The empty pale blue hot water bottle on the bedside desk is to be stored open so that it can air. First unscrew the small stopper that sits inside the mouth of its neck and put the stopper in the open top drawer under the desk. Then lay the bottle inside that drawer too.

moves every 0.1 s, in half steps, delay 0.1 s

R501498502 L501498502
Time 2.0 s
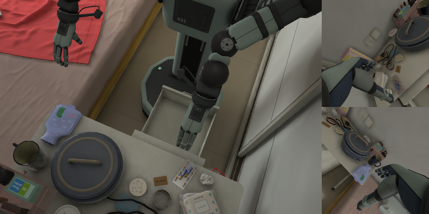C564 R430689390500600500460500408081t513490603i518589604m503590605r489590602e493606432 L525683319500600500540500592080t513510603i518411604m503411605r489410602e590613379

Lm500501500
Li498500500m500516499r500509501
Li497500500m500537488r500536496
Li496500500m501548468r502554473
Li497500500m502537463r502546457
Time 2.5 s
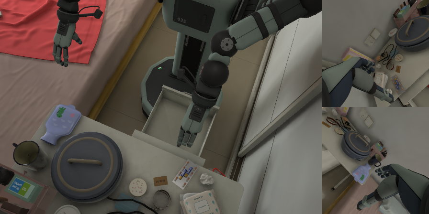C564 R430689390500600500460500408081t513490603i518589604m503590605r489590602e493606432 L525683319500600500540500592074t513510603i516411604m503436600r489432602e590613379

Li498500500m502517472r502523461
Lr501505479
Lm500502494
R501500502 Lm500501495r500500496
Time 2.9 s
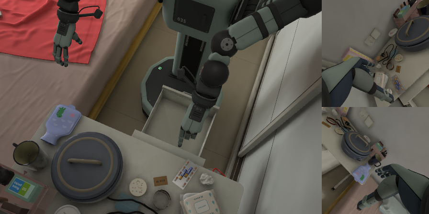C564 R430689390500600500460500408081t513490603i518589604m503590605r489590602e493606432 L525683319500600500540500592061t513510603i513411604m505463566r491467560e590613379

R498502497498506501500 Lr500499496
R495508487497514499500
R490516471493528499500
R483526454489546497500e511520464 L501500502
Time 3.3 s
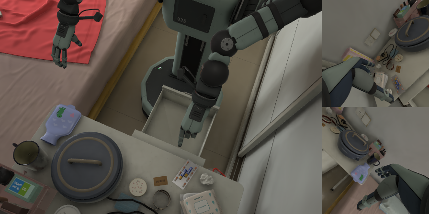C564 R429690388500600498453499412081t513490603i518589604m503590605r489590602e493607431 L525683320500600500540500592060t513511603i513411604m505464562r492466556e590613379

R478532441487556498500e507518468
R477534435486562499500e499518470
R477534435486564499500e491520468
R477534435485564497500e482524464
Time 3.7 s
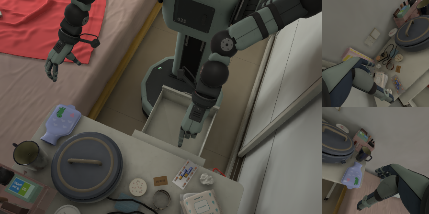C564 R425697375500599489422493438081t513490603i518589604m503590605r489590602e495611424 L525683319500600500540500592060t513511603i513411604m505464562r492466555e590613379

R476536433485564497500e470530460
R476536433486566499500e460536454
R476536433486566499500e452546449
R477534435484564500500e457558441
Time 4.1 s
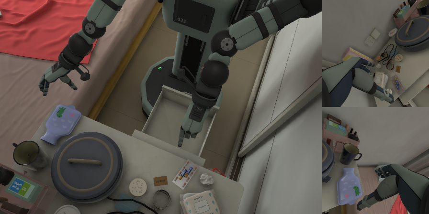C564 R419705360494598480402491482081t513490603i518589604m503590605r489590602e489617416 L525683319500600500540500592060t513511603i513411604m505464562r492466555e590613379

R477538435486560499500e470576434
R479542438487552498500
R482548444490540499500
R482550448493532499500
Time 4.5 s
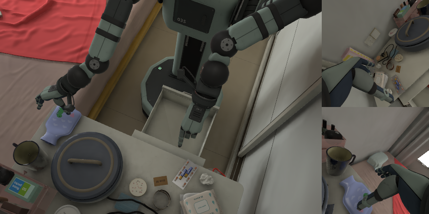C564 R414713346487596475403493523081t513490603i518589604m503590605r489590602e481631404 L525683319500600500540500592060t513511603i513411604m505464562r492466555e590613379

R485544458496524500500
R491530473496514500500
R495516487496506500500
R498504497498502501500
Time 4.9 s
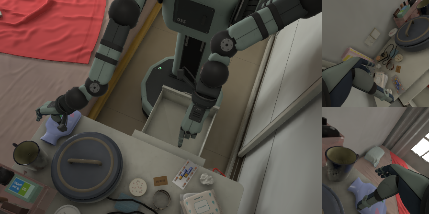C564 R411722338483595474408494538081t513490603i518589604m503590605r489590602e478647396 L525683319500600500540500592060t513511603i513411604m505464562r492466555e590613379

hold
hold
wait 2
R500498504
R501496506
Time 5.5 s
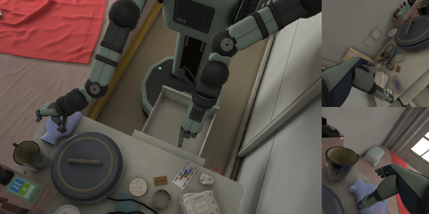C564 R411722338483595474408494539081t513490603i518589604m503590605r489590602e478649395 L525683319500600500540500592060t513511603i513411604m505464562r492466555e590613379

hold
hold
R499500503
R495510503500502500500t500503501i500497501m500496500r500496500
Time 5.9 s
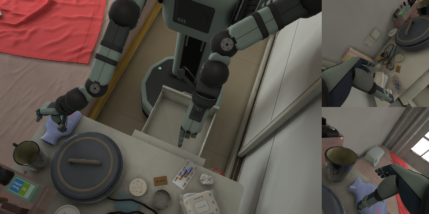C564 R411722338483595474408494538081t513490603i518589604m503590605r489590602e478648395 L525683320500600500540500592060t513511603i513411604m505464562r492466555e590613379

R488526502500504500500t500505501i500495501m500495500r500495500
R479548500499506498500m500495500r500495500
R476564498t500504500i500495500m500495500r500495500
R478570494500504500500t500505501i500498500m500499500r500497500
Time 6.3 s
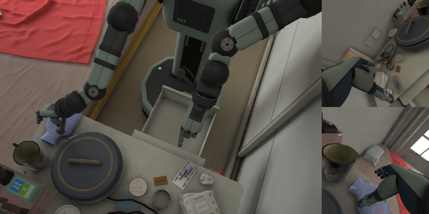C564 R408728338482595474409494541078t513494604i518584605m503585605r490585602e476653394 L525683320500600500540500592060t513511603i513411604m505464562r492466555e590613379

R484568488t500515502i500492501m500496500
R490560487t500502500i500499500m500499500
R491548489t500498499i500501500
R493534492
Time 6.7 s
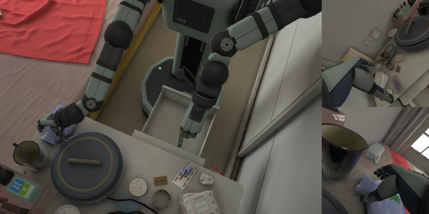C564 R404742336482595475410494542064t513504606i518578606m503582605r490582602e472670392 L525683319500600500540500592060t513511603i513411604m505464562r492466555e590613379

R495526496
R497518499
R500512500
R501506502
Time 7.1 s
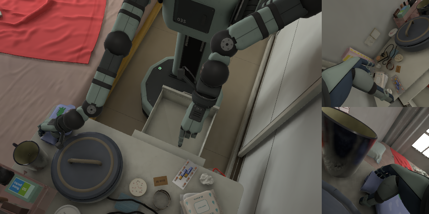C564 R403748334482595475410494542072t512497604i518582606m503582605r490583602e471679393 L525683320500600500540500592060t513511603i513411604m505464562r492466555e590613379

hold
R502506503500500500500
hold
Rt502500501
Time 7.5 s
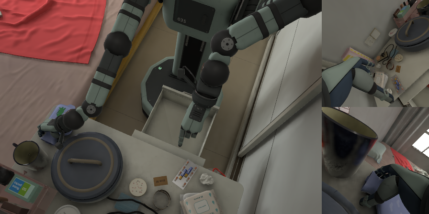C564 R403748334482595474410494542073t511497604i518582606m503582605r490583602e470680393 L525683320500600500540500592060t513511603i513411604m505464562r492466555e590613379

hold
Rr500499500
Rt502500500
Rt501502500i500499500m500499500
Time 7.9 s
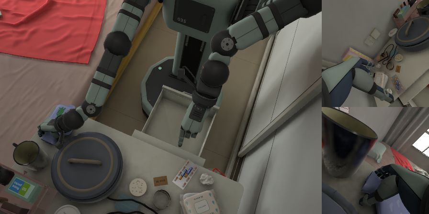C564 R403748334482595474410495542073t512497605i518582606m503582605r490582602e470680393 L525683320500600500540500592060t513511603i513411604m505464562r492466555e590613379

Rt501508501i500496501m500497500
Rt501514501i500493501m500496500
Ri500493501
Rt501510501i500497500m500499500
Rt500496499i500505499m500503500
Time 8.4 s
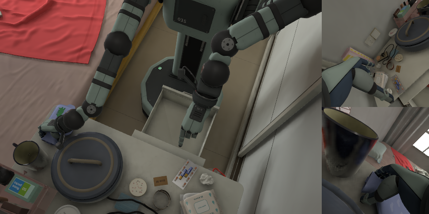C564 R403748333482595474409495542063t512502605i518576607m503578605r490582602e470680393 L526683320500600500540500592060t513511603i513411604m505464562r492466555e590613379

Rt500494499i500507499
R499506507t500499499i500505499m500497500r500497500
R502502508t500504500r500495500
Ri500501500m500495500r499495500
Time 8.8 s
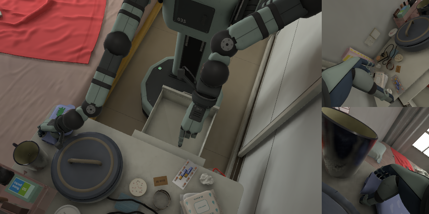C564 R403748333482595474410495542069t513499604i518581605m503579605r490581602e470680393 L525683320500600500540500592060t513511603i513411604m505464562r492466555e590613379

R504500507t499506500m500495500r499494500
Rt499506500m500495500r499494500
Rm500495500r500494500
Rt499506501i500497501m500498500r500497500
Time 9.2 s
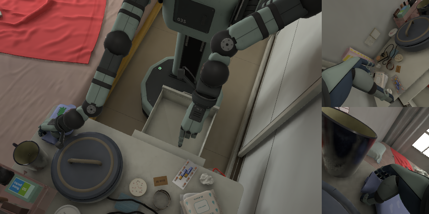C564 R403748334482595474410494542063t513502604i518582606m503574605r490576602e471678392 L525683319500600500540500592060t513511603i513411604m505464562r492466555e590613379

Rt500524498i500487501m500494499
Rt502540492i499477500m500489498r500498501
Rt503546488i499476499m500486498
Rt503544486i499478498m501484497r500496500
Rt503544486i499476498m501483497r500495500
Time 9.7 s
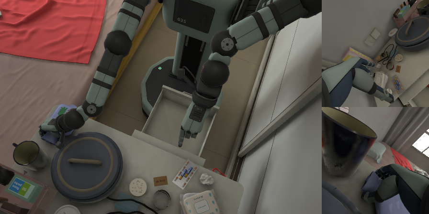C564 R403748334482595474410494542055t514507605i518576606m502575605r490575602e471678392 L525683320500600500540500592060t513511603i513411604m505464562r492466555e590613379

Rt503545484i499473496m502483497r499492500
Ri499472496m502482497r499491500
R502498503t503546483i499471496m502481497 L499500503t500497501i500503501
R502490503t503547482i499471495m502481496r500493500 L495502507501504502500t500494501i500506501
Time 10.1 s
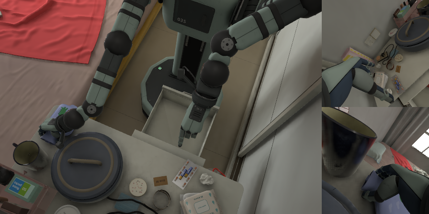C564 R403748334482595475410494542053t514509605i518576606m502571605r490574602e471678392 L525683320500600500540500592060t513511603i513411604m505464562r492466555e590613379

R503476505 L492506514501508506500t500492500i500509499
R503456510i499470495m501480495r500494499 L486510520503512510500t500490495i500510494
R506436515498498501500 L481514527502518512500t500489490i500510490
R512418525500494500500t503548481m501481496r500494500 L475520533503524517500t500489488i500509488
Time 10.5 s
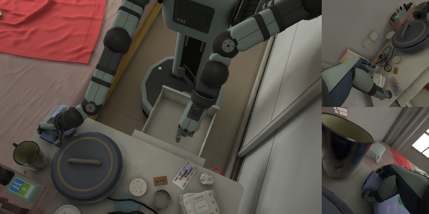C564 R403744335482595475410494542051t514509605i519577605m502569605r490572602e471673392 L523685322496600502545500589046t513502604i513422603m505464562r492466555e592614378

R515408535500490500500 L471524537503530521500t500490490i500509491
R523404544500484500500 L465528543506536527500t500490494i500510495
R529412548500480500500e525382541 L462528547503540530500t501490497i501510499
R536428546497474499500e527394547 L462530547503542533500t501490499i501511500
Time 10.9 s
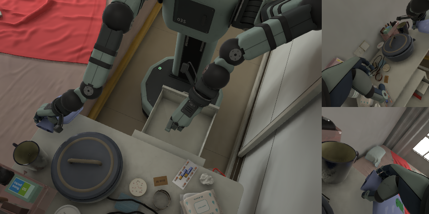C564 R406726341484595473407494536051t514509605i519576605m502568606r490571602e474648396 L516690329482598506562506578027t513489591i513434591m505464562r492466555e600618373

R543452542496468498500 L464528546502542536500t501490500i501510501
R551478538495460496500 L465528543498542538500i501505500
R557494532493456495500 L465528540496542537500i501504500
R560500528493454495500 L467526539494540538500t500499500
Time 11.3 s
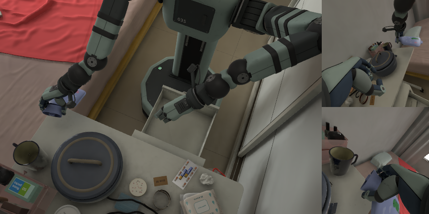C564 R416715349492594467401496513051t514509605i519576605m502568606r490571602e479628407 L508695339462591515579524556010t514477591i515445592m505464562r492466555e608630364

R561502527492452493500 L467524539491538540500t500499498i501509496m500500499r500500499
R560502528490454494500 L469524538489536541500t500503500i500501500m500499500r500500501
R560502528490452494500 L469524538488536544500t500499500r500500501
R561504527490452494500 L471524537486534545500i499496502m500500501
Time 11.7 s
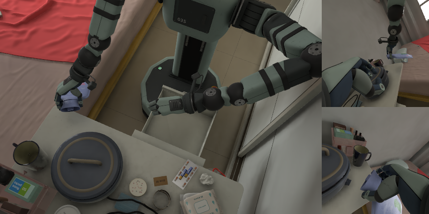C564 R429716354507591460402499479051t514509605i519576605m502568606r490571602e477619416 L500701347443579523581549531005t514476590i515451590m505464561r492466555e609646355

R561504527489454493500 L470524536484532544500t500497500
R564504528488454491500 L470524536483530542500r500500499
R564504528487454489500 L471522535483528542500
R565504530487456489500 L476518530483522539500
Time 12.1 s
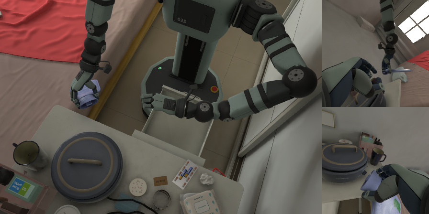C564 R443717359526587459415500447051t514509605i519576605m502568606r490571602e469615424 L493705354427562530566575505006t514474590i515447592m505464562r492466556e602663349

R569504528484454488500 L480516525485518534500
R569502528484454488500 L485514522488514528500
R563504526484456488500 L488510519491512521500
R560504524487460489500 L491506512494508513500
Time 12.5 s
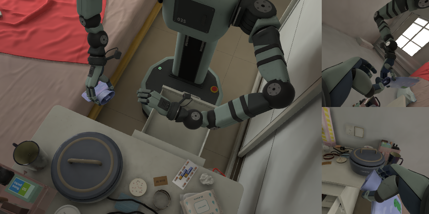C564 R458718364545580461436499423051t514509605i519576605m502568606r490571602e453618432 L489709359418547534546588488006t514474590i515447592m505464562r492466555e593676347

R548502519488468491500 L495502507495504507500
R533500513492478493500
R521500509495488496500
hold
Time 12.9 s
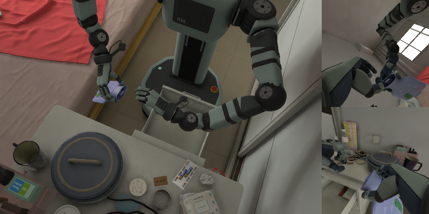C564 R468718368559573467456495410051t514509605i519576605m502568606r490571602e443625436 L487710361417543536539590483006t514474590i515447592m505464562r492466555e590680347

R504498502500498500500
hold
hold
hold
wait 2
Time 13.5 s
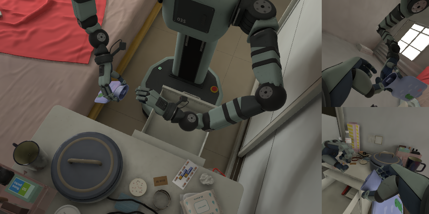C564 R470718369560573467458495409051t514509605i519576605m502568606r490571602e442626436 L487710360417543536539590483006t514474590i515447592m505464562r492466555e590680347

L504498502
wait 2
L501498502
hold
L495500503497502499500
L487502505492504498500
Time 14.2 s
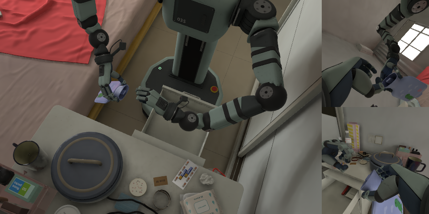C564 R470718369560573468458495409051t514509605i519576605m502568606r490571602e442626436 L487710361417543536539590483006t514474590i515447592m505464562r492466555e590679347

L477504508486506496500
L469508511483506494500
L467510512485504495500
L472512511491502496500
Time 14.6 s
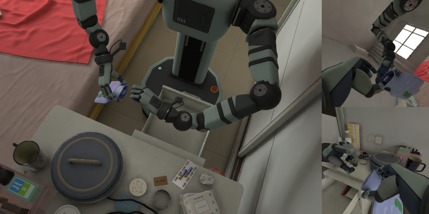C564 R470718369560573468458495409051t514509605i519576605m502568606r490571602e442626436 L482711362420549535541587473006t514474590i515447592m505464562r492466555e585677347

L481510511
L489506509
L496502505
hold
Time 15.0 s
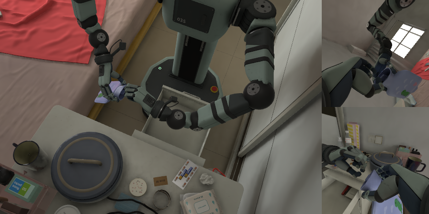C564 R470718369560573468458495409051t514509605i519576605m502568606r490571602e442626436 L477713364421551534542586470006t514474590i515447592m505464562r492466555e580678348

hold
L499500503501500502500
L498502504
L492504507502502503500
L490506506501502506500
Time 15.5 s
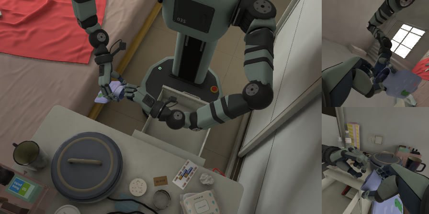C564 R470718369560573467458495409051t514509605i519576605m502568606r490571602e442626436 L477714364420550534542586471006t514474590i515447592m505464562r492466555e580679348

L488506507501500506500
L490506506502500503500
L494504506
L498502504
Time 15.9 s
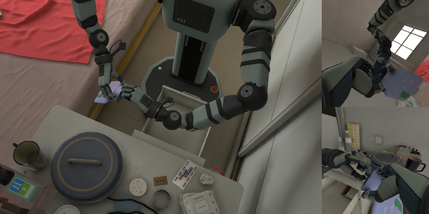C564 R469718369560573467458495409051t514509605i519576605m502568606r490571602e442626436 L474715365419547535539588472006t514474590i515447592m505464562r492466555e577683349

hold
hold
L499500503
L498500504t501500500
L498500504
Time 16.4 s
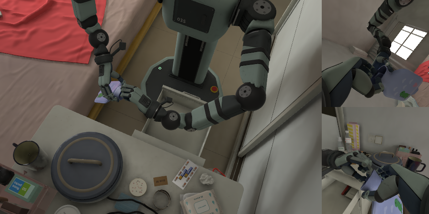C564 R469718369560573468458495409051t514509605i519576605m502568606r490571602e442626436 L474716365419547536539588472005t514474590i515447592m505464562r492466555e576683349

hold
Lt500501501
hold
Lt500500501i500502500
Lt500496501i501505500
hold
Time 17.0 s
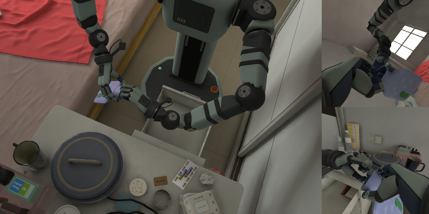C564 R469719369560573468458495410051t514509605i518576605m502568606r490571602e442626436 L473716365419547535539588472005t515474590i515448592m505464562r492466555e576683349

Li501505500
Lt500498500i500505500
Lt500498500i500505500
Lt500497500i500499500
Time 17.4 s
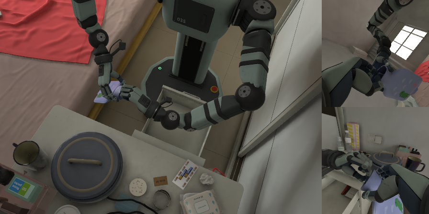C564 R469719369560573468458495409051t514509605i518576605m502568606r490571602e442626436 L473716365419547535539588472000t515469590i516454592m505464562r492466555e576683349

L503500501t500502500i500501499
Lt501493496i502509494m500500499r500500499
Lt502485490i504518488m500500497r500500498
Lt503479485i505521483r500500497
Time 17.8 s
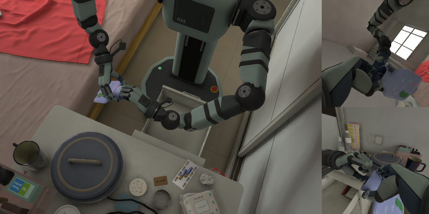C564 R470718369560573468458495409051t514509605i518576605m502568606r490571602e442626436 L473716365419547536539588472000t515468589i516454591m505464562r492466555e576683349

Lm500500497
Lt503478485i505521483m500500497r500500498
Li505521482r500500498
Lm500500497r500500498
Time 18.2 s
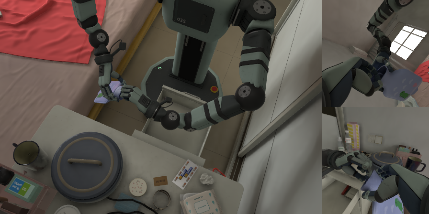C564 R469719369560573468458495409051t514509605i518576605m502568606r490571602e442626436 L473716365419547535539588472000t515468590i516455592m506464558r492466552e576683349

Li505522481r500500498
L501500502502498499500
L501500502511494496500m500500498r500499498
L501500502522486490500
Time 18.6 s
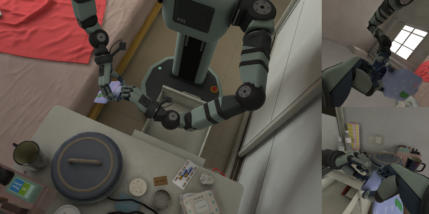C564 R469719369560573467458495409051t514509605i518576605m502568606r490571602e442626436 L473716365419547535539588473000t515468590i516455592m506464556r492466550e576683349

L501500502540476482500e529510498
L503500501555468476500t504479484m500499499r500499499
L503502501568460470500
L503502501573458467500
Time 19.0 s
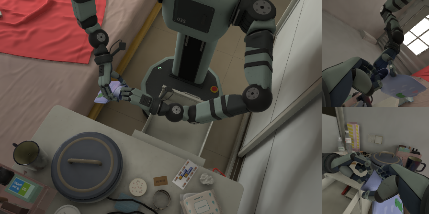C564 R469718369561573468458495409051t514509605i518577605m502568606r490571602e442626436 L473716365419547535553584511000t514468590i516455592m506463554r492465548e582684348

L503502501577456465500
L503502501579454464500m500499499r500499499
L502504503577454465500
L502502503574456465500e494466497
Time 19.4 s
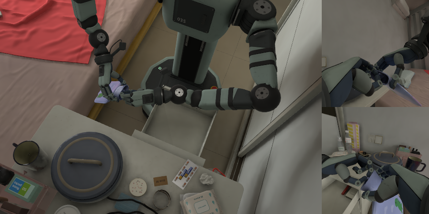C564 R470719369561573468458495409051t514509605i518577605m502568606r490571602e442626436 L474716365419547536557546568000t514468590i516455592m506462553r492464547e587682348

L502502503571460467500
L502502503564464471500
Ri499468495r500494499 L502502503562464472500
L502502503562464472500
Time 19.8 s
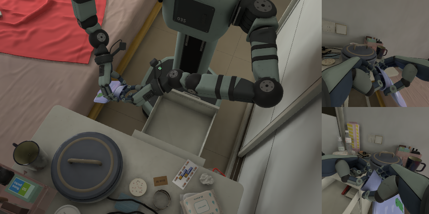C564 R470719369560573468458495409051t513509605i518576605m502568606r490571602e441626435 L474717365419546536537494593000t515468590i516455592m506462553r492464547e585673347

L502502503563464469500
L502502503568460466500
Rm502481495r500494500 L502500503574456465500
L502500503579454464500
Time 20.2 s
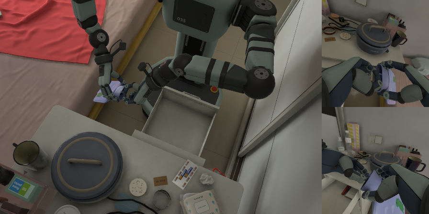C564 R469719369560573468458495409051t513509605i518576605m502568606r490570602e441626435 L474716365419547535505446584000t515468591i516455592m506462553r492464547e575663349

L502500503579456464500e457498513
L502500503579456464500
L501500506579456464500
L500498504580456463500
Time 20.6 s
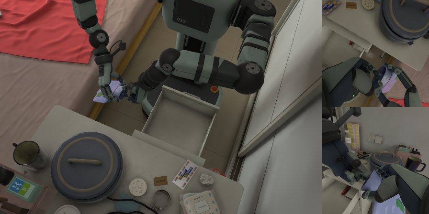C564 R469719369560573468458495410051t514509605i518576605m502568606r490569602e442626436 L474716366419547535466414537000t515468591i516456592m506462553r492464547e567661352

L500498504579456464500t504478483i505520482e460508514
L500498504580454466500e466504513
L500498504580454466500e467502514
L499498503580456466500
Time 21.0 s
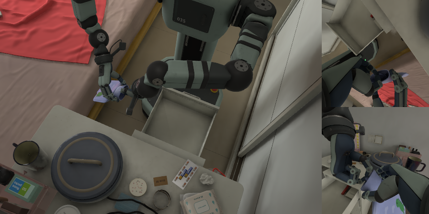C564 R469719369560573468458495409051t513509605i518576605m502568606r490569602e442626436 L474716366419547535443423471000t514468591i516455592m506462553r492464547e559662354

L499498503578456467500e466526513
L498498501578454467500e477532508
L500498500578456467500
L500498500579456469500e496556498
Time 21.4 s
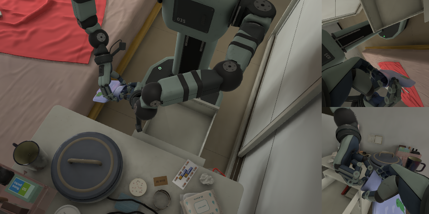C564 R469719369560573467458495410051t513509605i518576605m502568606r490569602e442626436 L474716366420548535447469421000t514468590i516455592m506462553r492464547e554666356

L499498503577456470500
L500498500566462474500e521568488
L500500500547472482500
L501498502526484492500
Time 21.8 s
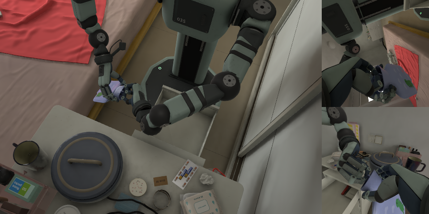C564 R469719369560573468458495409051t513509605i518576605m502568606r490569602e442626436 L474715366420548536472523407000t514468590i516455592m506462553r492464547e556679355

L501500502511494499500
hold
hold
hold
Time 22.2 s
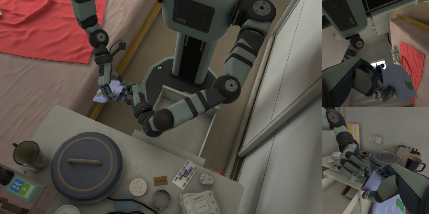C564 R469718369560573467458495409051t513509605i518576605m502568606r490569602e442626436 L474715366420547536477531408000t514468590i516455592m506462553r492464547e558683355

Lt504482488i504517487
Lt501494496i501506496
Lt500501500i500500501
Li500499500
Lt500502500i500499500
Li500499499
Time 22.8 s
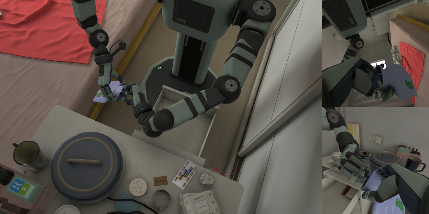C564 R469718369561573468458495409051t513509605i518576605m502568606r490569602e442626436 L474716365419547536477531408000t514469590i516454593m506462553r492464547e558683355

L502498503t500504500i500497499
Lt500506500i499492499m500501503r500501502
Lt500504500i499492499m500501506r500501504
Li499496500m500502506r500501504
Lm500501506r500501505
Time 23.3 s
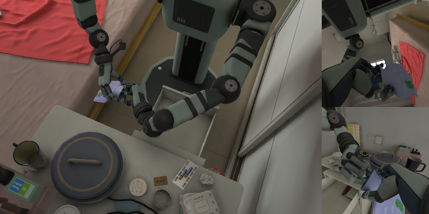C564 R470718369561573468458495409051t514509605i518576605m502568606r490569602e442626436 L474716366419547536477531408006t514474590i515447591m506463555r492464549e558683355

Lt501500500m500500504r500501504
Li500501500m500500503r500501504
L507496501
L511494499
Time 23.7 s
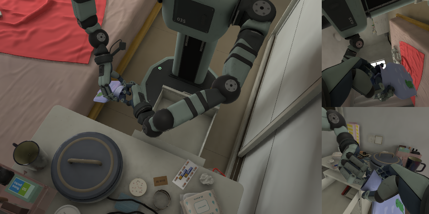C564 R469718369561573467458495409051t514509605i518576605m502568606r490569602e442626436 L474716366419547536477531408007t515474590i515447592m506464561r492466554e558683355

L512492498
L511494499497500502500
L508496502487508505500
L505498504475516512500
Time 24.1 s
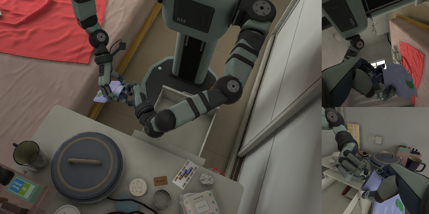C564 R469718369561573467458495409051t514509605i518576605m502568606r490569602e442626436 L475715365419547535477530407006t515474590i515447592m506464562r492466555e559683354

L502498503455526521500
L505500504436536529500
L505498504423544535500
L506500503416550539500
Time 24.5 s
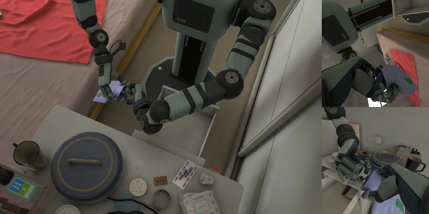C564 R469718369561573467458495409051t514509605i518576605m502568606r490569602e442626436 L475715365419546536458497409006t515474590i515447592m506464562r492466555e557672354

L505502501413552538500
L505502501412552539500
L505500501414550540500
L504500500414550540500
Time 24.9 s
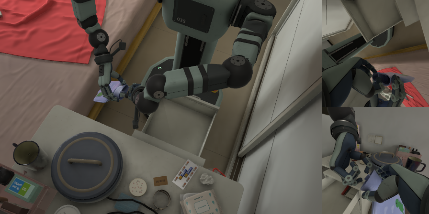C564 R469718369561573467458495409051t514509605i518576605m502568606r490569602e442626436 L476715365420547537441435452006t515474590i515447592m506464562r492466555e559657355

L503500498413550541500
L503500498411552542500
L503500498413550541500
L502500499414550540500
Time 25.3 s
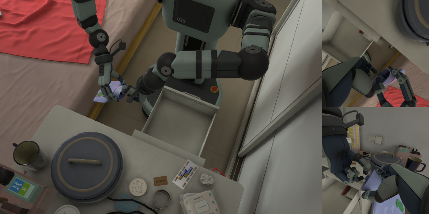C564 R469718369561573468458495409051t514509605i518576605m502568606r490569602e442626436 L476715365420547537460412524006t515474590i515447592m506464562r492466555e567647356

L502500499414550540500
L502498499413552541500
L502498499419548539500
L502498499426544535500
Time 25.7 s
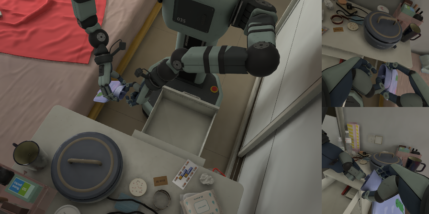C564 R469718369561573467458495409051t514509605i518576605m502568606r490569602e442626436 L476716365421548538503441581006t515474590i515447592m506464562r492466555e572644355

L502498499429542533500e537562472
L502498499433540531500
L501498497435538532500
L499496498434538533500
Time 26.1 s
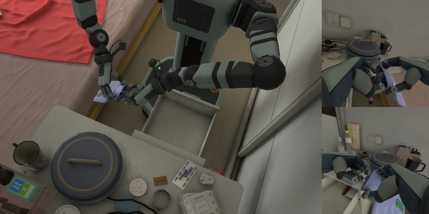C564 R469718369561573468458495409051t514509605i518576605m502568606r490569602e442626436 L476716365421549537539493592006t515474590i515447592m506464562r492466555e579654350

L500496500430542535500
L500494500424546536500
L500494500417550540500
L499496503414552542500
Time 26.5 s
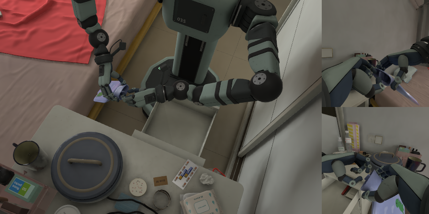C564 R470718369560573467458495409051t514509605i518576605m502568606r490569602e442626436 L476715364421549536559545567006t515474590i515447592m506464562r492466555e581667348

L499496503412554543500
L500496504412554543500
L502496503413552541500
L502496503413552541500
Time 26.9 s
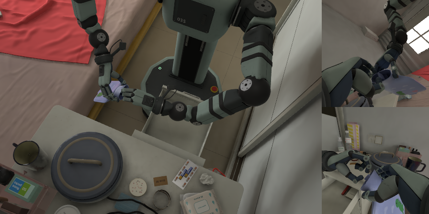C564 R470718369560573467458495409051t514509605i518576605m502568606r490569602e442626436 L475715364420548535551586500006t515474590i515447592m506464562r492466555e574674348

L501496506413552541500e455530514
L501498506414552540500e460532514
L502498503414552540500e462528515
L504500502421548536500
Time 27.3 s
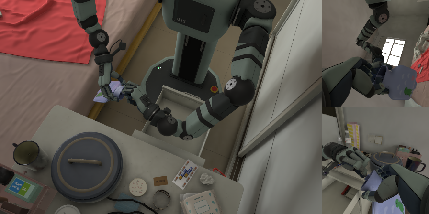C564 R469718369560573467458495409051t514509605i518576605m502568606r490569602e442626436 L475714365419547535514573433006t515474590i515447592m506464562r492466555e565679351

L505500504436538529500e472498511
L501500506456526520500
L497500506480512509500
L495504507
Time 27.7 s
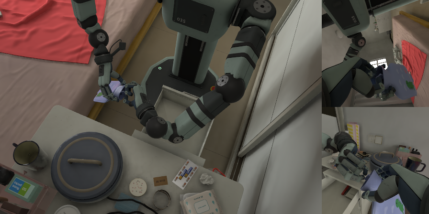C564 R469718369561573467458495409051t514509605i518576605m502568606r490569602e442626436 L475715365419546536479533408006t515474590i515447592m506464562r492466555e559679354

L494504506
L496502505
hold
hold
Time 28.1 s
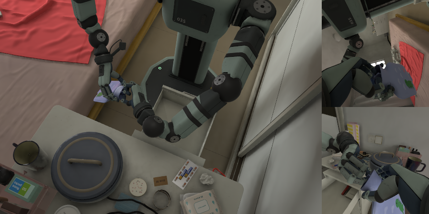C564 R469718369560573468458495409051t514509605i518576605m502568606r490569602e442626436 L473716365419547536477531408006t515474590i515447592m506464562r492466555e557680355

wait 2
Lt499499501
L505498504
hold
L505498504
hold
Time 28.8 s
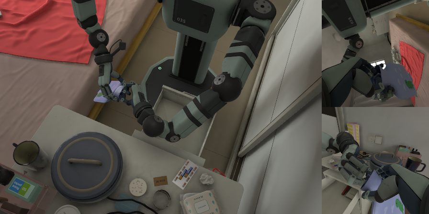C564 R469718369561573467458495409051t514509605i518576605m502568606r490569602e442626436 L473716366419547536477531408005t514474591i515447592m506464562r492466555e557680354

Lt501500500
Li500501500
L503500501t501496500i501505500
hold
Li501505500
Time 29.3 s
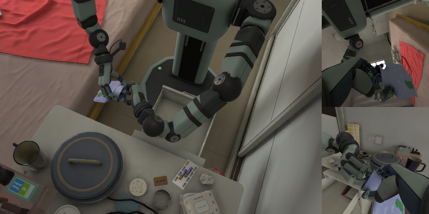C564 R469718369561573467458495409051t514509605i518576605m502568606r490569602e442626436 L473716366419547536477531408004t515473591i515448592m506464562r492466555e557680354

Lt499497500i500505500
Lt499497500i500505500
Li501505500
Lt501498498i501503498
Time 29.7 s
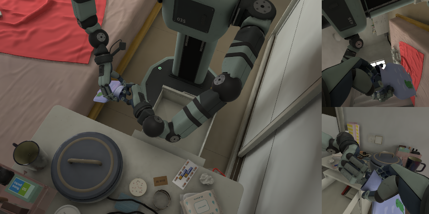C564 R469718369560573467458495409051t514509605i518576605m502568606r490569602e442626436 L473716366419547536477531408000t514469591i515454592m506464562r492466555e557680355

L501498502t502489492i502511492m500500498r500500498
L501500502509494495500t503481485i504518484m500500497
L503500501522488490500t504479484i505520482r500500497
L504498500538478483500t503478484i504521482m500500497
L504498500552468478500t504478484m500500497r500500498
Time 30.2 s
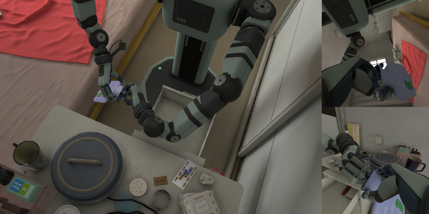C564 R469718369561573467458495409051t514509605i518576605m502568606r490569602e442626436 L473716366419547536482538409000t515468590i516455592m506464559r492466553e558681354

L503498501565462472500r500500498
L502498499572458468500m500500497r500500498
L502498499575456466500
L502500499575456466500m500500497r500500498
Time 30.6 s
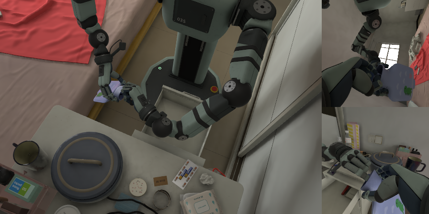C564 R469718369560573468458495409051t514509605i518576605m502568606r490569602e442626436 L473716365419547536515575435000t514468590i516455592m506464556r492466551e567682351

L503500498575456466500
L503500498575456466500e552504491
L502502499575456466500m500499499r500499498
L502502499577456465500
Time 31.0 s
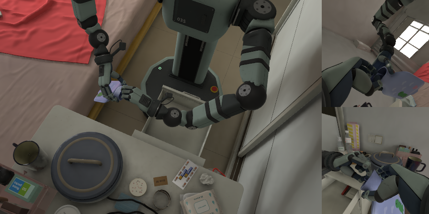C564 R469719369560573468458495409051t515509605i518577605m502568606r490569602e442626436 L473716365419547536547588493000t514468590i516455592m506464553r492466549e577682348

L502502499577456465500
L503502498574454465500
Rr500494499 L503504498574456465500m500499500r500499499
L503504501574456465500
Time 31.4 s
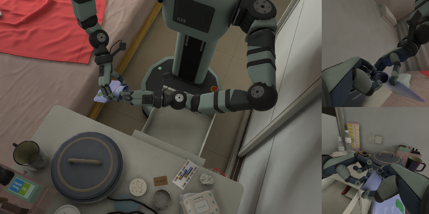C564 R470719369560573468458495410051t515509605i518576605m502568606r490569602e442626436 L474716365419546536559560554000t514468591i516455592m506463553r492465547e584680347

L503504501571458467500
Re501500502 L501504502567462469500e487454501
Re507498496 L502504503564464471500
L504504502561464470500
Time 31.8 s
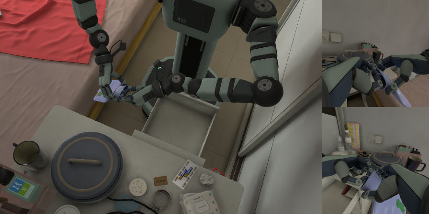C564 R470719369560573468458495410051t514509605i518576605m501567606r490568602e442626436 L474716365419546536545509589000t515468591i516455592m506462553r492464546e584671347

L504502502561464470500
L504502502567462469500
L504504502574458465500
L504504502578454463500
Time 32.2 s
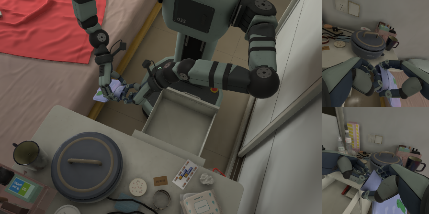C564 R470719369560573468458495409051t514508605i518576605m501567606r490568602e443626435 L474716365419546536517460590000t515468591i516455592m506462553r492464546e576661349

L504502502578454463500
L505500504578456463500
L503500505577456465500
L503500505577456465500e465522506
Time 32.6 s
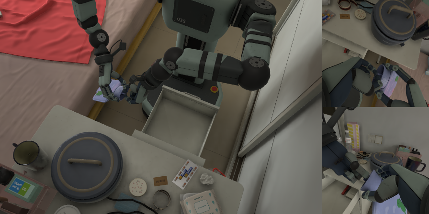C564 R470719369560573468458495409051t514508605i518576605m502567606r490568602e443626435 L474716366419547535477419554000t515468591i516455592m506462553r492464546e568656352

L503500505575458466500
L502500503563464473500
L502498503548474479500
L504498502528486489500
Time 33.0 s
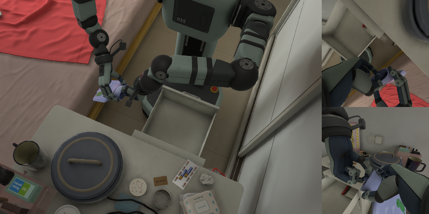C564 R469718369560573468458494409051t513508605i519576605m502567606r490568602e442626435 L474716366419547535449414497000t514468591i516455592m506462553r492464546e562660354

L509496500
L517492497
L522488494
R504500502501500502500 L526484490
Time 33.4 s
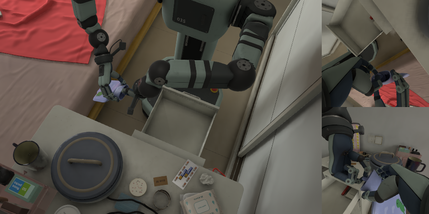C564 R469718369561573467458494409051t513508605i519576605m502567606r490568602e442625435 L476715366419547535445418483000t514468591i516455592m506462553r492464546e562660353

L530482488
L528484489i505521480
R501498502 L525486491
hold
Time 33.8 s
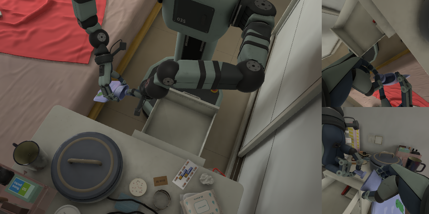C564 R470718369560573467458494409051t514508605i519576605m502567606r490568602e443625435 L481712363419547535445418483000t514468591i516455592m506462553r492464546e567659352

L506496499
hold
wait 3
L502498499
hold
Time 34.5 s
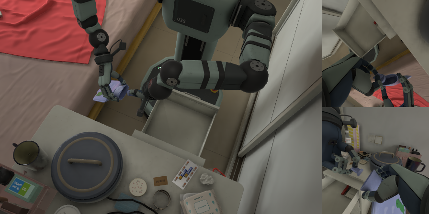C564 R469718369560573468458494409051t514508605i519576605m502567606r490568602e443625435 L483711362419547536445418483000t514468591i516455592m506462553r492464546e568658352

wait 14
Lt505478485
hold
hold
hold
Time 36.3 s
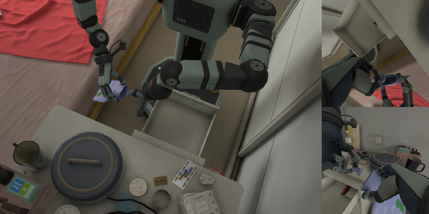C564 R469718369560573468458494409051t514508605i519576605m502567606r490568602e443625435 L483711362419547536445418483000t514468591i516455592m506462553r492464546e568658352

hold
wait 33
Lt506478485i506521479
hold
hold
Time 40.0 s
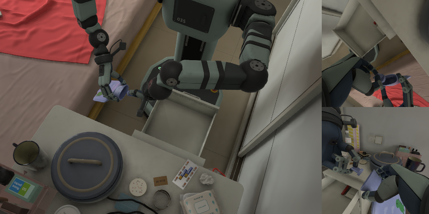C564 R469718369560573468458494409051t514508605i519576605m502567606r490568602e443625435 L483711362419547536445418483000t514468591i516455592m506462553r492464546e568658352

hold
hold
hold
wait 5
Le502482503
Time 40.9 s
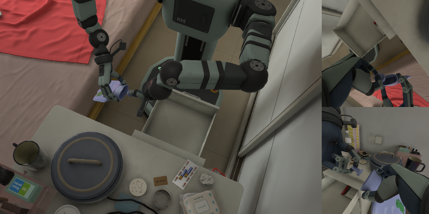C564 R469718369560573468458494409051t513508605i519576605m502567606r490568602e443625435 L483711362419547536445418483000t515468591i516455592m506462553r492464546e568658352

Le505462509
L503500501e507452512
Le503454514
Le502456515
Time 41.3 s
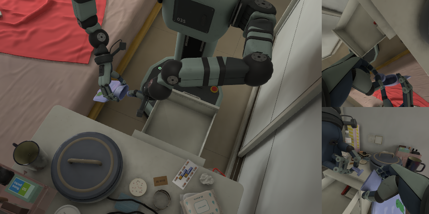C564 R469718369560573468458494409051t513508605i519576605m502567606r490568602e443625435 L483711362419547536445418483000t516468591i516455592m506462553r492464546e569652353

Le498458517
Le496458521
L504498500e494460522
R505496501 L510502501499500498500e496468518
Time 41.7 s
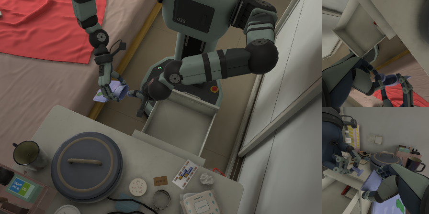C564 R469718369560573468458494409051t513508605i519576605m502567606r490568602e443625435 L483711362419547536445418483000t516468591i516455592m506462553r492464546e570642357

R510494497501500502500 L519506501496500498500e500480512
R520490491503500505500 L535516501493502492500e508486507
R530484483503500510500 L555526499490502490500e514486504
R541478479504500511500 L573534500487504485500
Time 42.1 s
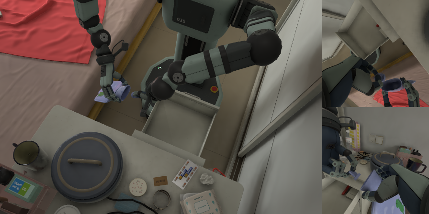C564 R472717367559575468458495409051t514508605i519576605m502567606r490568602e445624434 L488714362421551535442420486000t516468591i516455592m506462553r492464546e570637360

R548476475505500513500 L588542501481506479500
R552472470506502515500 L595548501478508473500
R551470469507502517500 L596550503476508470500
R553472468507500517500 L595550506474510466500
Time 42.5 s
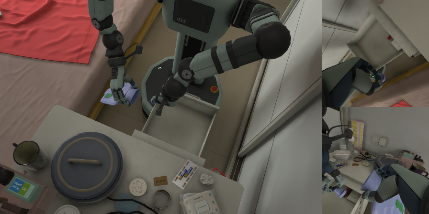C564 R481712361551581471458494409051t514508605i519576605m502567606r490568602e461615429 L506724362432567530430429500000t516468591i516455592m506462553r492464546e574632362

R552472470506500515500 L594552507472514463500
R549474472505502513500 L587554511471516457500
R542476476505502513500 L581558516468518452500
R531482482505500509500e540494505 L572562521467520450500e394530533
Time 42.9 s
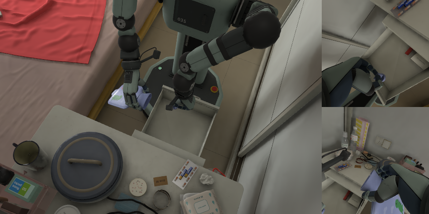C564 R492707354542587475458494409051t514508605i519576605m502567606r490568602e484609428 L526736363458588519413454520000t516468591i516455592m506462553r492464546e566628367

R519488489503500505500e506498503 L560562524470520451500e391556530
R510492494e497500502 L543566524475518457500e400582518
L530574520482514464500e419602503
L520578514487508477500e446610489
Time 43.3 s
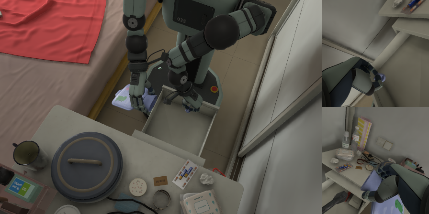C564 R495704352539589476458494409051t514508605i519576605m502567606r490568602e489608429 L539751367491600504408491538000t516468591i516455592m506462553r492464546e545639373

L509580508494504490500e474606478
L503580505498502497500e491602475
L502576503e494588485
L501568502e492572498
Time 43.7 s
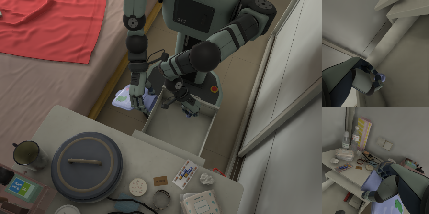C564 R496704352539589476458494409051t514508605i519576605m502567606r490568602e489608429 L541768368500600500409500541000t516468591i516455592m506462553r492464546e538661369

R501498502 L501554502
L501542502
L501532502e499536498
R503498501501500502500 L500520500e506528494
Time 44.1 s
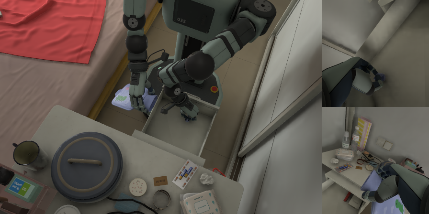C564 R496704352539589476458494409050t514508605i519576605m502567606r490568602e489608429 L541779368500600500409500541000t516468591i516455592m506462553r492464546e536673369

L501510502e506518494
L501504502e506514494
Lt503478484e503504498
hold
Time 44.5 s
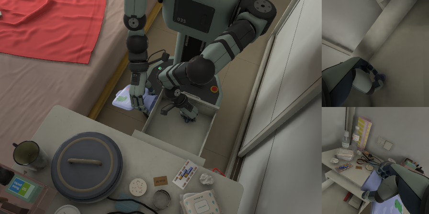C564 R496704352539589477458494409050t514508605i519576605m502567606r490568602e489608429 L541782368500600500409500541000t516468591i516455592m506462553r492464546e537677368

hold
hold
hold
R501498502
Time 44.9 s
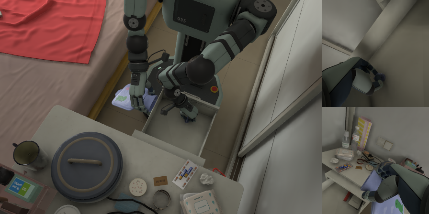C564 R496704352539589477458494409050t514508605i519576605m502567606r490568602e489608428 L541782368500600500409500541000t516468591i516455592m506462553r492464546e537677368

hold
hold
hold
hold
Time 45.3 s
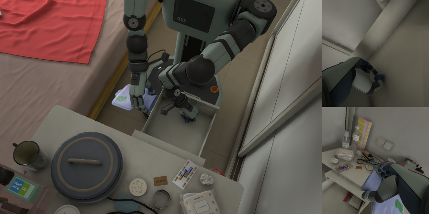C564 R496704352539589477458494409050t514508605i519576605m502567606r490568602e489608428 L541782368500600500409500541000t516468591i516455592m506462553r492464546e537677368

hold
hold
hold
hold
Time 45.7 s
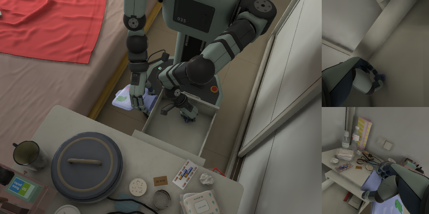C564 R496704352539589477458494409050t514508605i519576605m502567606r490568602e489608428 L541782368500600500409500541000t516468591i516455592m506462553r492464546e537677368

hold
hold
hold
hold
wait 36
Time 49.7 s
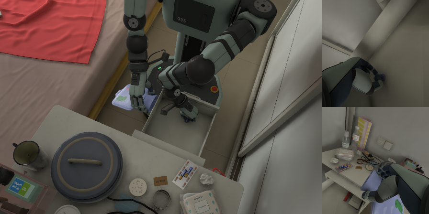C564 R496704352539589477458494409050t513508605i519576605m502567606r490568602e489608429 L541782368500600500409500541000t516468591i516455592m506462553r492464546e537677368

hold
Lt502478485i506521479
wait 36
Lt500488494i503513491
Lt501500500i500501500
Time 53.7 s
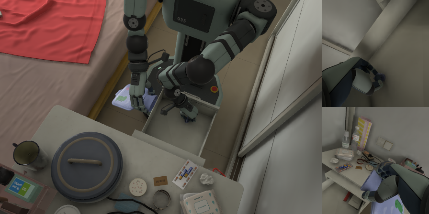C564 R496704352539589477458494409050t513508605i519576605m502567606r490568602e489608429 L541782368500600500409500541000t515468591i516455592m506462553r492464546e537677368

Lt500501500i500499500
L501502502t500501500
Lt500501500i500499500
Lt500502500i500499500
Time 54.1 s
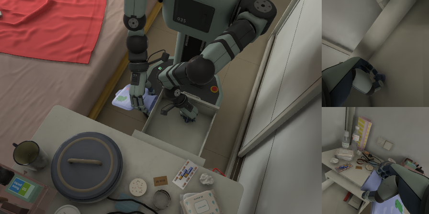C564 R496704352539589477458494409050t513508605i519576605m502567606r490568602e489608429 L541782368500600500409500541000t516470591i516454592m506462553r492464546e537677368

Lt500505500i499494500
Lt499509500i499489499m500501504r500501504
Lt499506500i499492500m500500505r500503505
Lt499502499m500500505r500502506
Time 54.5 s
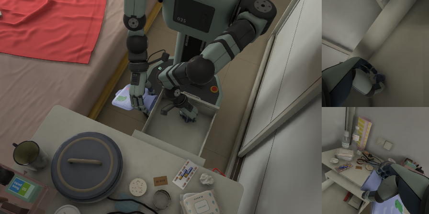C564 R496704352539589477458494409050t513508605i519576605m502567606r490568602e489608429 L541782368500600500409500541008t515476591i515447592m506463555r492465548e537678369

Lm500500505r500501505
Li500501500m500501504r500500504
Lm500501504
hold
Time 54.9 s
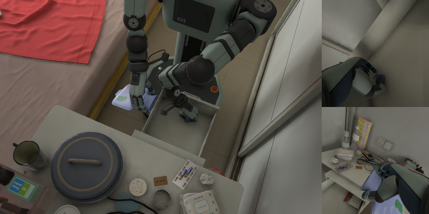C564 R496704352539589477458494409050t513508605i519576605m502567606r490568602e489608429 L541782368500600500409500541009t515476590i514445592m506463561r492466554e537678369

L500496500r500500501
L500490500
L503476501
L504458500
L506434499
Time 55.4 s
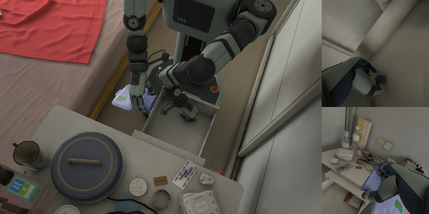C564 R496704352539589477458494409050t513508605i519576605m502567606r490568602e489608429 L541780368500600500409500541009t515476590i515445592m506463562r492466555e537675368

L510412497
L518402492e529408490
L527400482e534398499
Re475504500 L525422483
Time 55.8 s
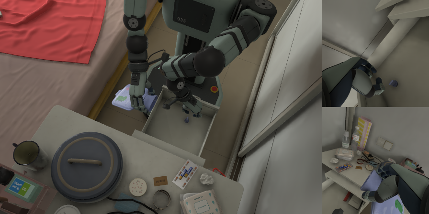C564 R496705352539589477458494409050t513508605i519576605m502567606r490568602e489608429 L543763367499600500409499541009t515476590i515445592m506463562r492466555e542660366

Re439504502 L514462492
Re416512502 L504492500
R498498501e412518499 L498500501499500498500
Re411526498
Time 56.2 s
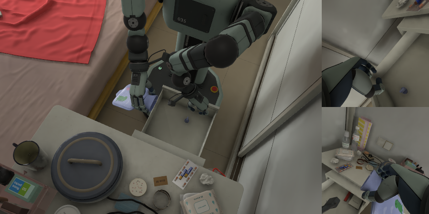C564 R496705352539589477458494409050t513508605i519576605m502567606r490568602e479609429 L546753365499600500409499541009t515476590i515445592m506463562r492466555e546649366

Re415532496
R504498502498498501500e421540494
R503496501e424546492
Re431550491
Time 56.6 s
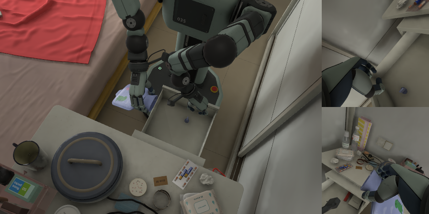C564 R496705352539589477459494409050t513508605i519576605m502567606r490568602e461615429 L546753365500600500409500541009t515476590i515445592m506463562r492466555e546650366

R503496501e436554488
Re444558486
Re448562486
Re454562485
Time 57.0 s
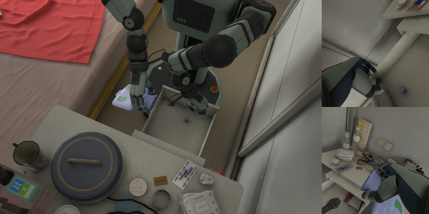C564 R496704352539589477459494409050t513508605i519576605m502567606r490568602e447626427 L546753365500600500409500541009t515476590i515445592m506463562r492466555e546650366

Re459564484
R504498500e470560483 L509496495
R512506500e491538480 L535480469
R525516500501500502500e512514472 L562464439e551446489
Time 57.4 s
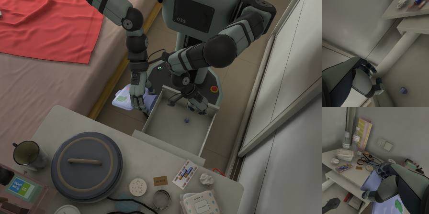C564 R496705352539589477459494409050t513508605i519576605m502567606r490568602e439639424 L546752365500600500409500541009t515476590i515445592m506463562r492466555e546649366

R545532498502500503500 L580464422e565442488
R560546496501500506500 L588468416e577458482
R573560495502500508500 L590472412e586472477
R579566494502500508500 L587474414
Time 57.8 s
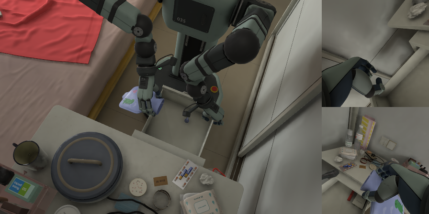C564 R503711351537590478459494409050t513508605i519576605m502567606r490568602e445641416 L561746350500600500409500541009t515476590i515445592m506463562r492466555e560639362

R585570495504500507500 L583474416
R583570496504500507500 L573476426
R580568496502500508500 L555480448
R580568496501500506500e597552452 L534486467
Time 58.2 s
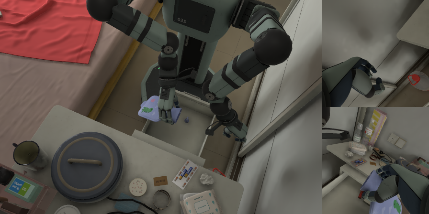C564 R520726349532593480459495409050t513508605i519576605m502567606r490568602e465646400 L578741332499600500409499541009t515476590i515445592m506463562r492466555e576635359

R576570496501500506500e591558462 L515492487
R565572497503500505500e581560472 L502496496
R552576498503500505500
R534576499e539570487
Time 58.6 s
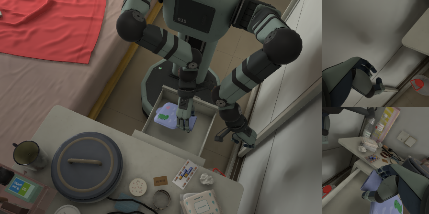C564 R536742348527594482460494409050t513508605i519576605m502567606r490568602e485658391 L583739327499600500409499541009t515476590i515445592m506463562r492466555e580634359

R519578501e508588491
R508578502e488596495
R498572501e481588504
R497566502e486574508
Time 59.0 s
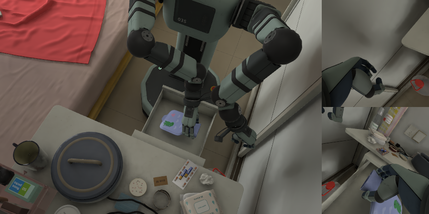C564 R542759347526595483460495409050t513508605i519576605m502567606r490568602e489675389 L583739327499600500409499541009t515476590i515445592m506463562r492466555e580634359

R499562503498500501500e492560507
R501554502e498548508
R499548503e496542509
R498542501e498534508
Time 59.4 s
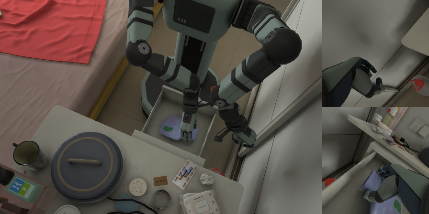C564 R541773347526595482460494409050t513508605i519576605m502567606r490568602e487688391 L583739327499600500409499541009t515476590i515445592m506463562r492466555e580634359

R498534501e501526506
R501524502e500520504
R501514502t503543486i498473496m502485495e496518505
R499508503t502539489i499476497m502486496e493512504
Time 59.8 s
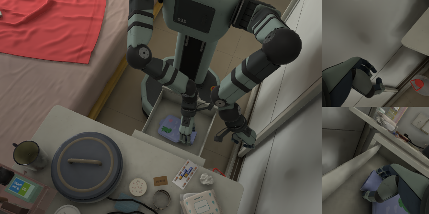C564 R541781347526595482460494409050t513508605i519576605m502567606r490568602e487695392 L583739327499600500409499541009t515476590i515445592m506463562r492466555e580634359

Rt503542486i499473496m502485495
Rt503546483i499471496m501483495r500495500
Rt504550480i498468495m501482494r500494499
hold
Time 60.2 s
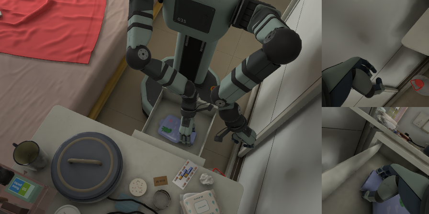C564 R541782347526595482460494409050t514508605i519576605m502566606r490568602e486696393 L583739327499600500409499541009t515476590i515445592m506463562r492466555e580634359

hold
Rr500494500
L498498504
hold
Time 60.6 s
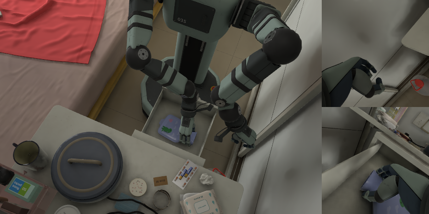C564 R541782347526595482460494409050t514508605i518576605m502566606r490567602e486696393 L583739327499600500409499541009t515476590i515445592m506463562r492466555e580634359

L498498504
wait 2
Rt503548482i500470496m502483495r500494499
Rt503544486i499473497m502487496r499496500
Rt500521499i499488502m501500500r499506501
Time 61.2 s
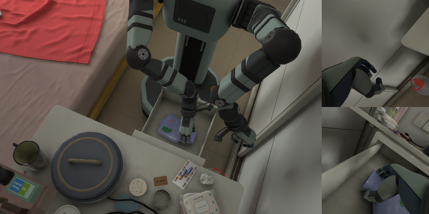C564 R541782347526595482460494409050t514508605i518576605m502566606r490566602e486696393 L583739328499600500409499541009t515476590i515445592m506463562r492466555e580634359

Rt499494501i499503501m501514500r499513501
Rt499486499i500508500m501516499r500516499
Rt499483498i500507499m501518498r500516498
Rt499487498i500506499m502514498r500513498
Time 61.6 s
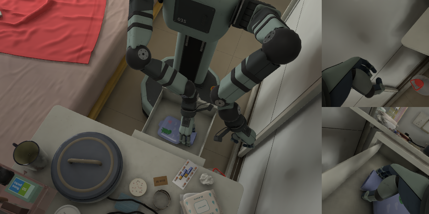C564 R541782347526595482460494409061t513504606i518580606m502576606r490578603e486696393 L583739328499600500409499541009t515476590i515445592m506463562r492466555e580634359

Rt499495500i500502500m501504500r500504499
Rm501499500r500499500
Rt500502501
Ri500499500m500498500r500498501
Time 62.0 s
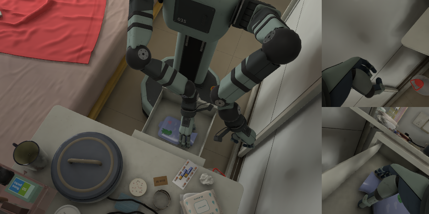C564 R541782347525595482460494409081t512492604i518586605m503587605r490587601e486696393 L583739328499600500409499541009t515476590i515445592m506463562r492466555e580634359

hold
hold
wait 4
R498494501
R498488501
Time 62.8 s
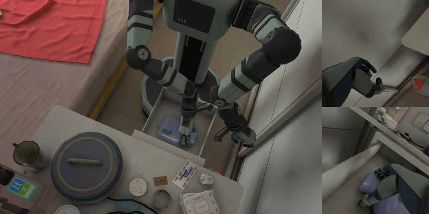C564 R541782347525595482460494409078t512494605i518585605m504585605r490585602e486696393 L583739328499600500409499541009t515476590i515445592m506463562r492466555e580634359

R499474503
R499460503
R498442501
R498428501
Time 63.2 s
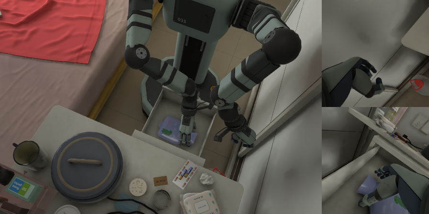C564 R541777348526595482460494409078t512494605i518585605m504585605r490585602e485694393 L583739328499600500409499541009t515476590i515445592m506463562r492466555e580634359

R499414503
R497406506
R491404512
R484404521e490432490
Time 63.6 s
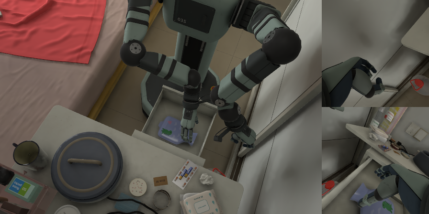C564 R541760348526595482460494409078t512494605i518585605m504585605r490585602e482687391 L583739328499600500409499541009t515476590i515445592m506463562r492466555e580634359

R477412529500500500500e494406494
R472418536e494388501
R473434534e499396507
R478454526e501418511
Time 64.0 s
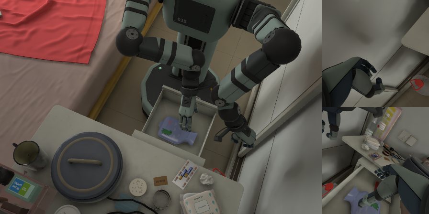C564 R537741353526595482460494409078t512494605i518585605m504585605r490585602e480669390 L583739328499600500409499541009t515476590i515445592m506463562r492466555e580634359

R488476516e502454508
hold
hold
hold
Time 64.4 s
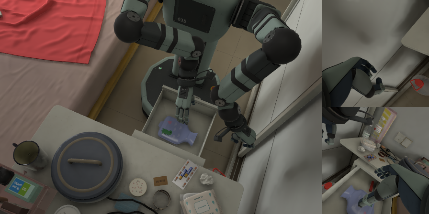C564 R534734356526595482459494409078t512494605i518585605m504585605r490585602e481657392 L583739328499600500409499541009t515476590i515445592m506463562r492466555e580634359

hold
hold
R499498503
hold
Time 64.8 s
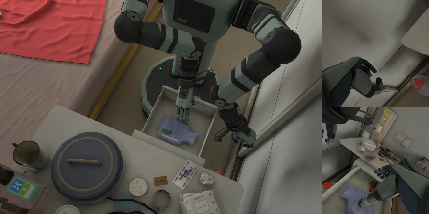C564 R534734356526595482459494409078t512494605i518585605m504585605r490585602e481657392 L583739328499600500409499541009t515476590i515445592m506463562r492466555e580634359

hold
hold
hold
hold
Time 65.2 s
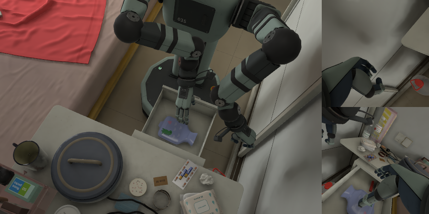C564 R534734356526595482460494409078t512494605i518585605m504585605r490585602e481657392 L583739328499600500409499541009t515476590i515445592m506463562r492466555e580634359

done
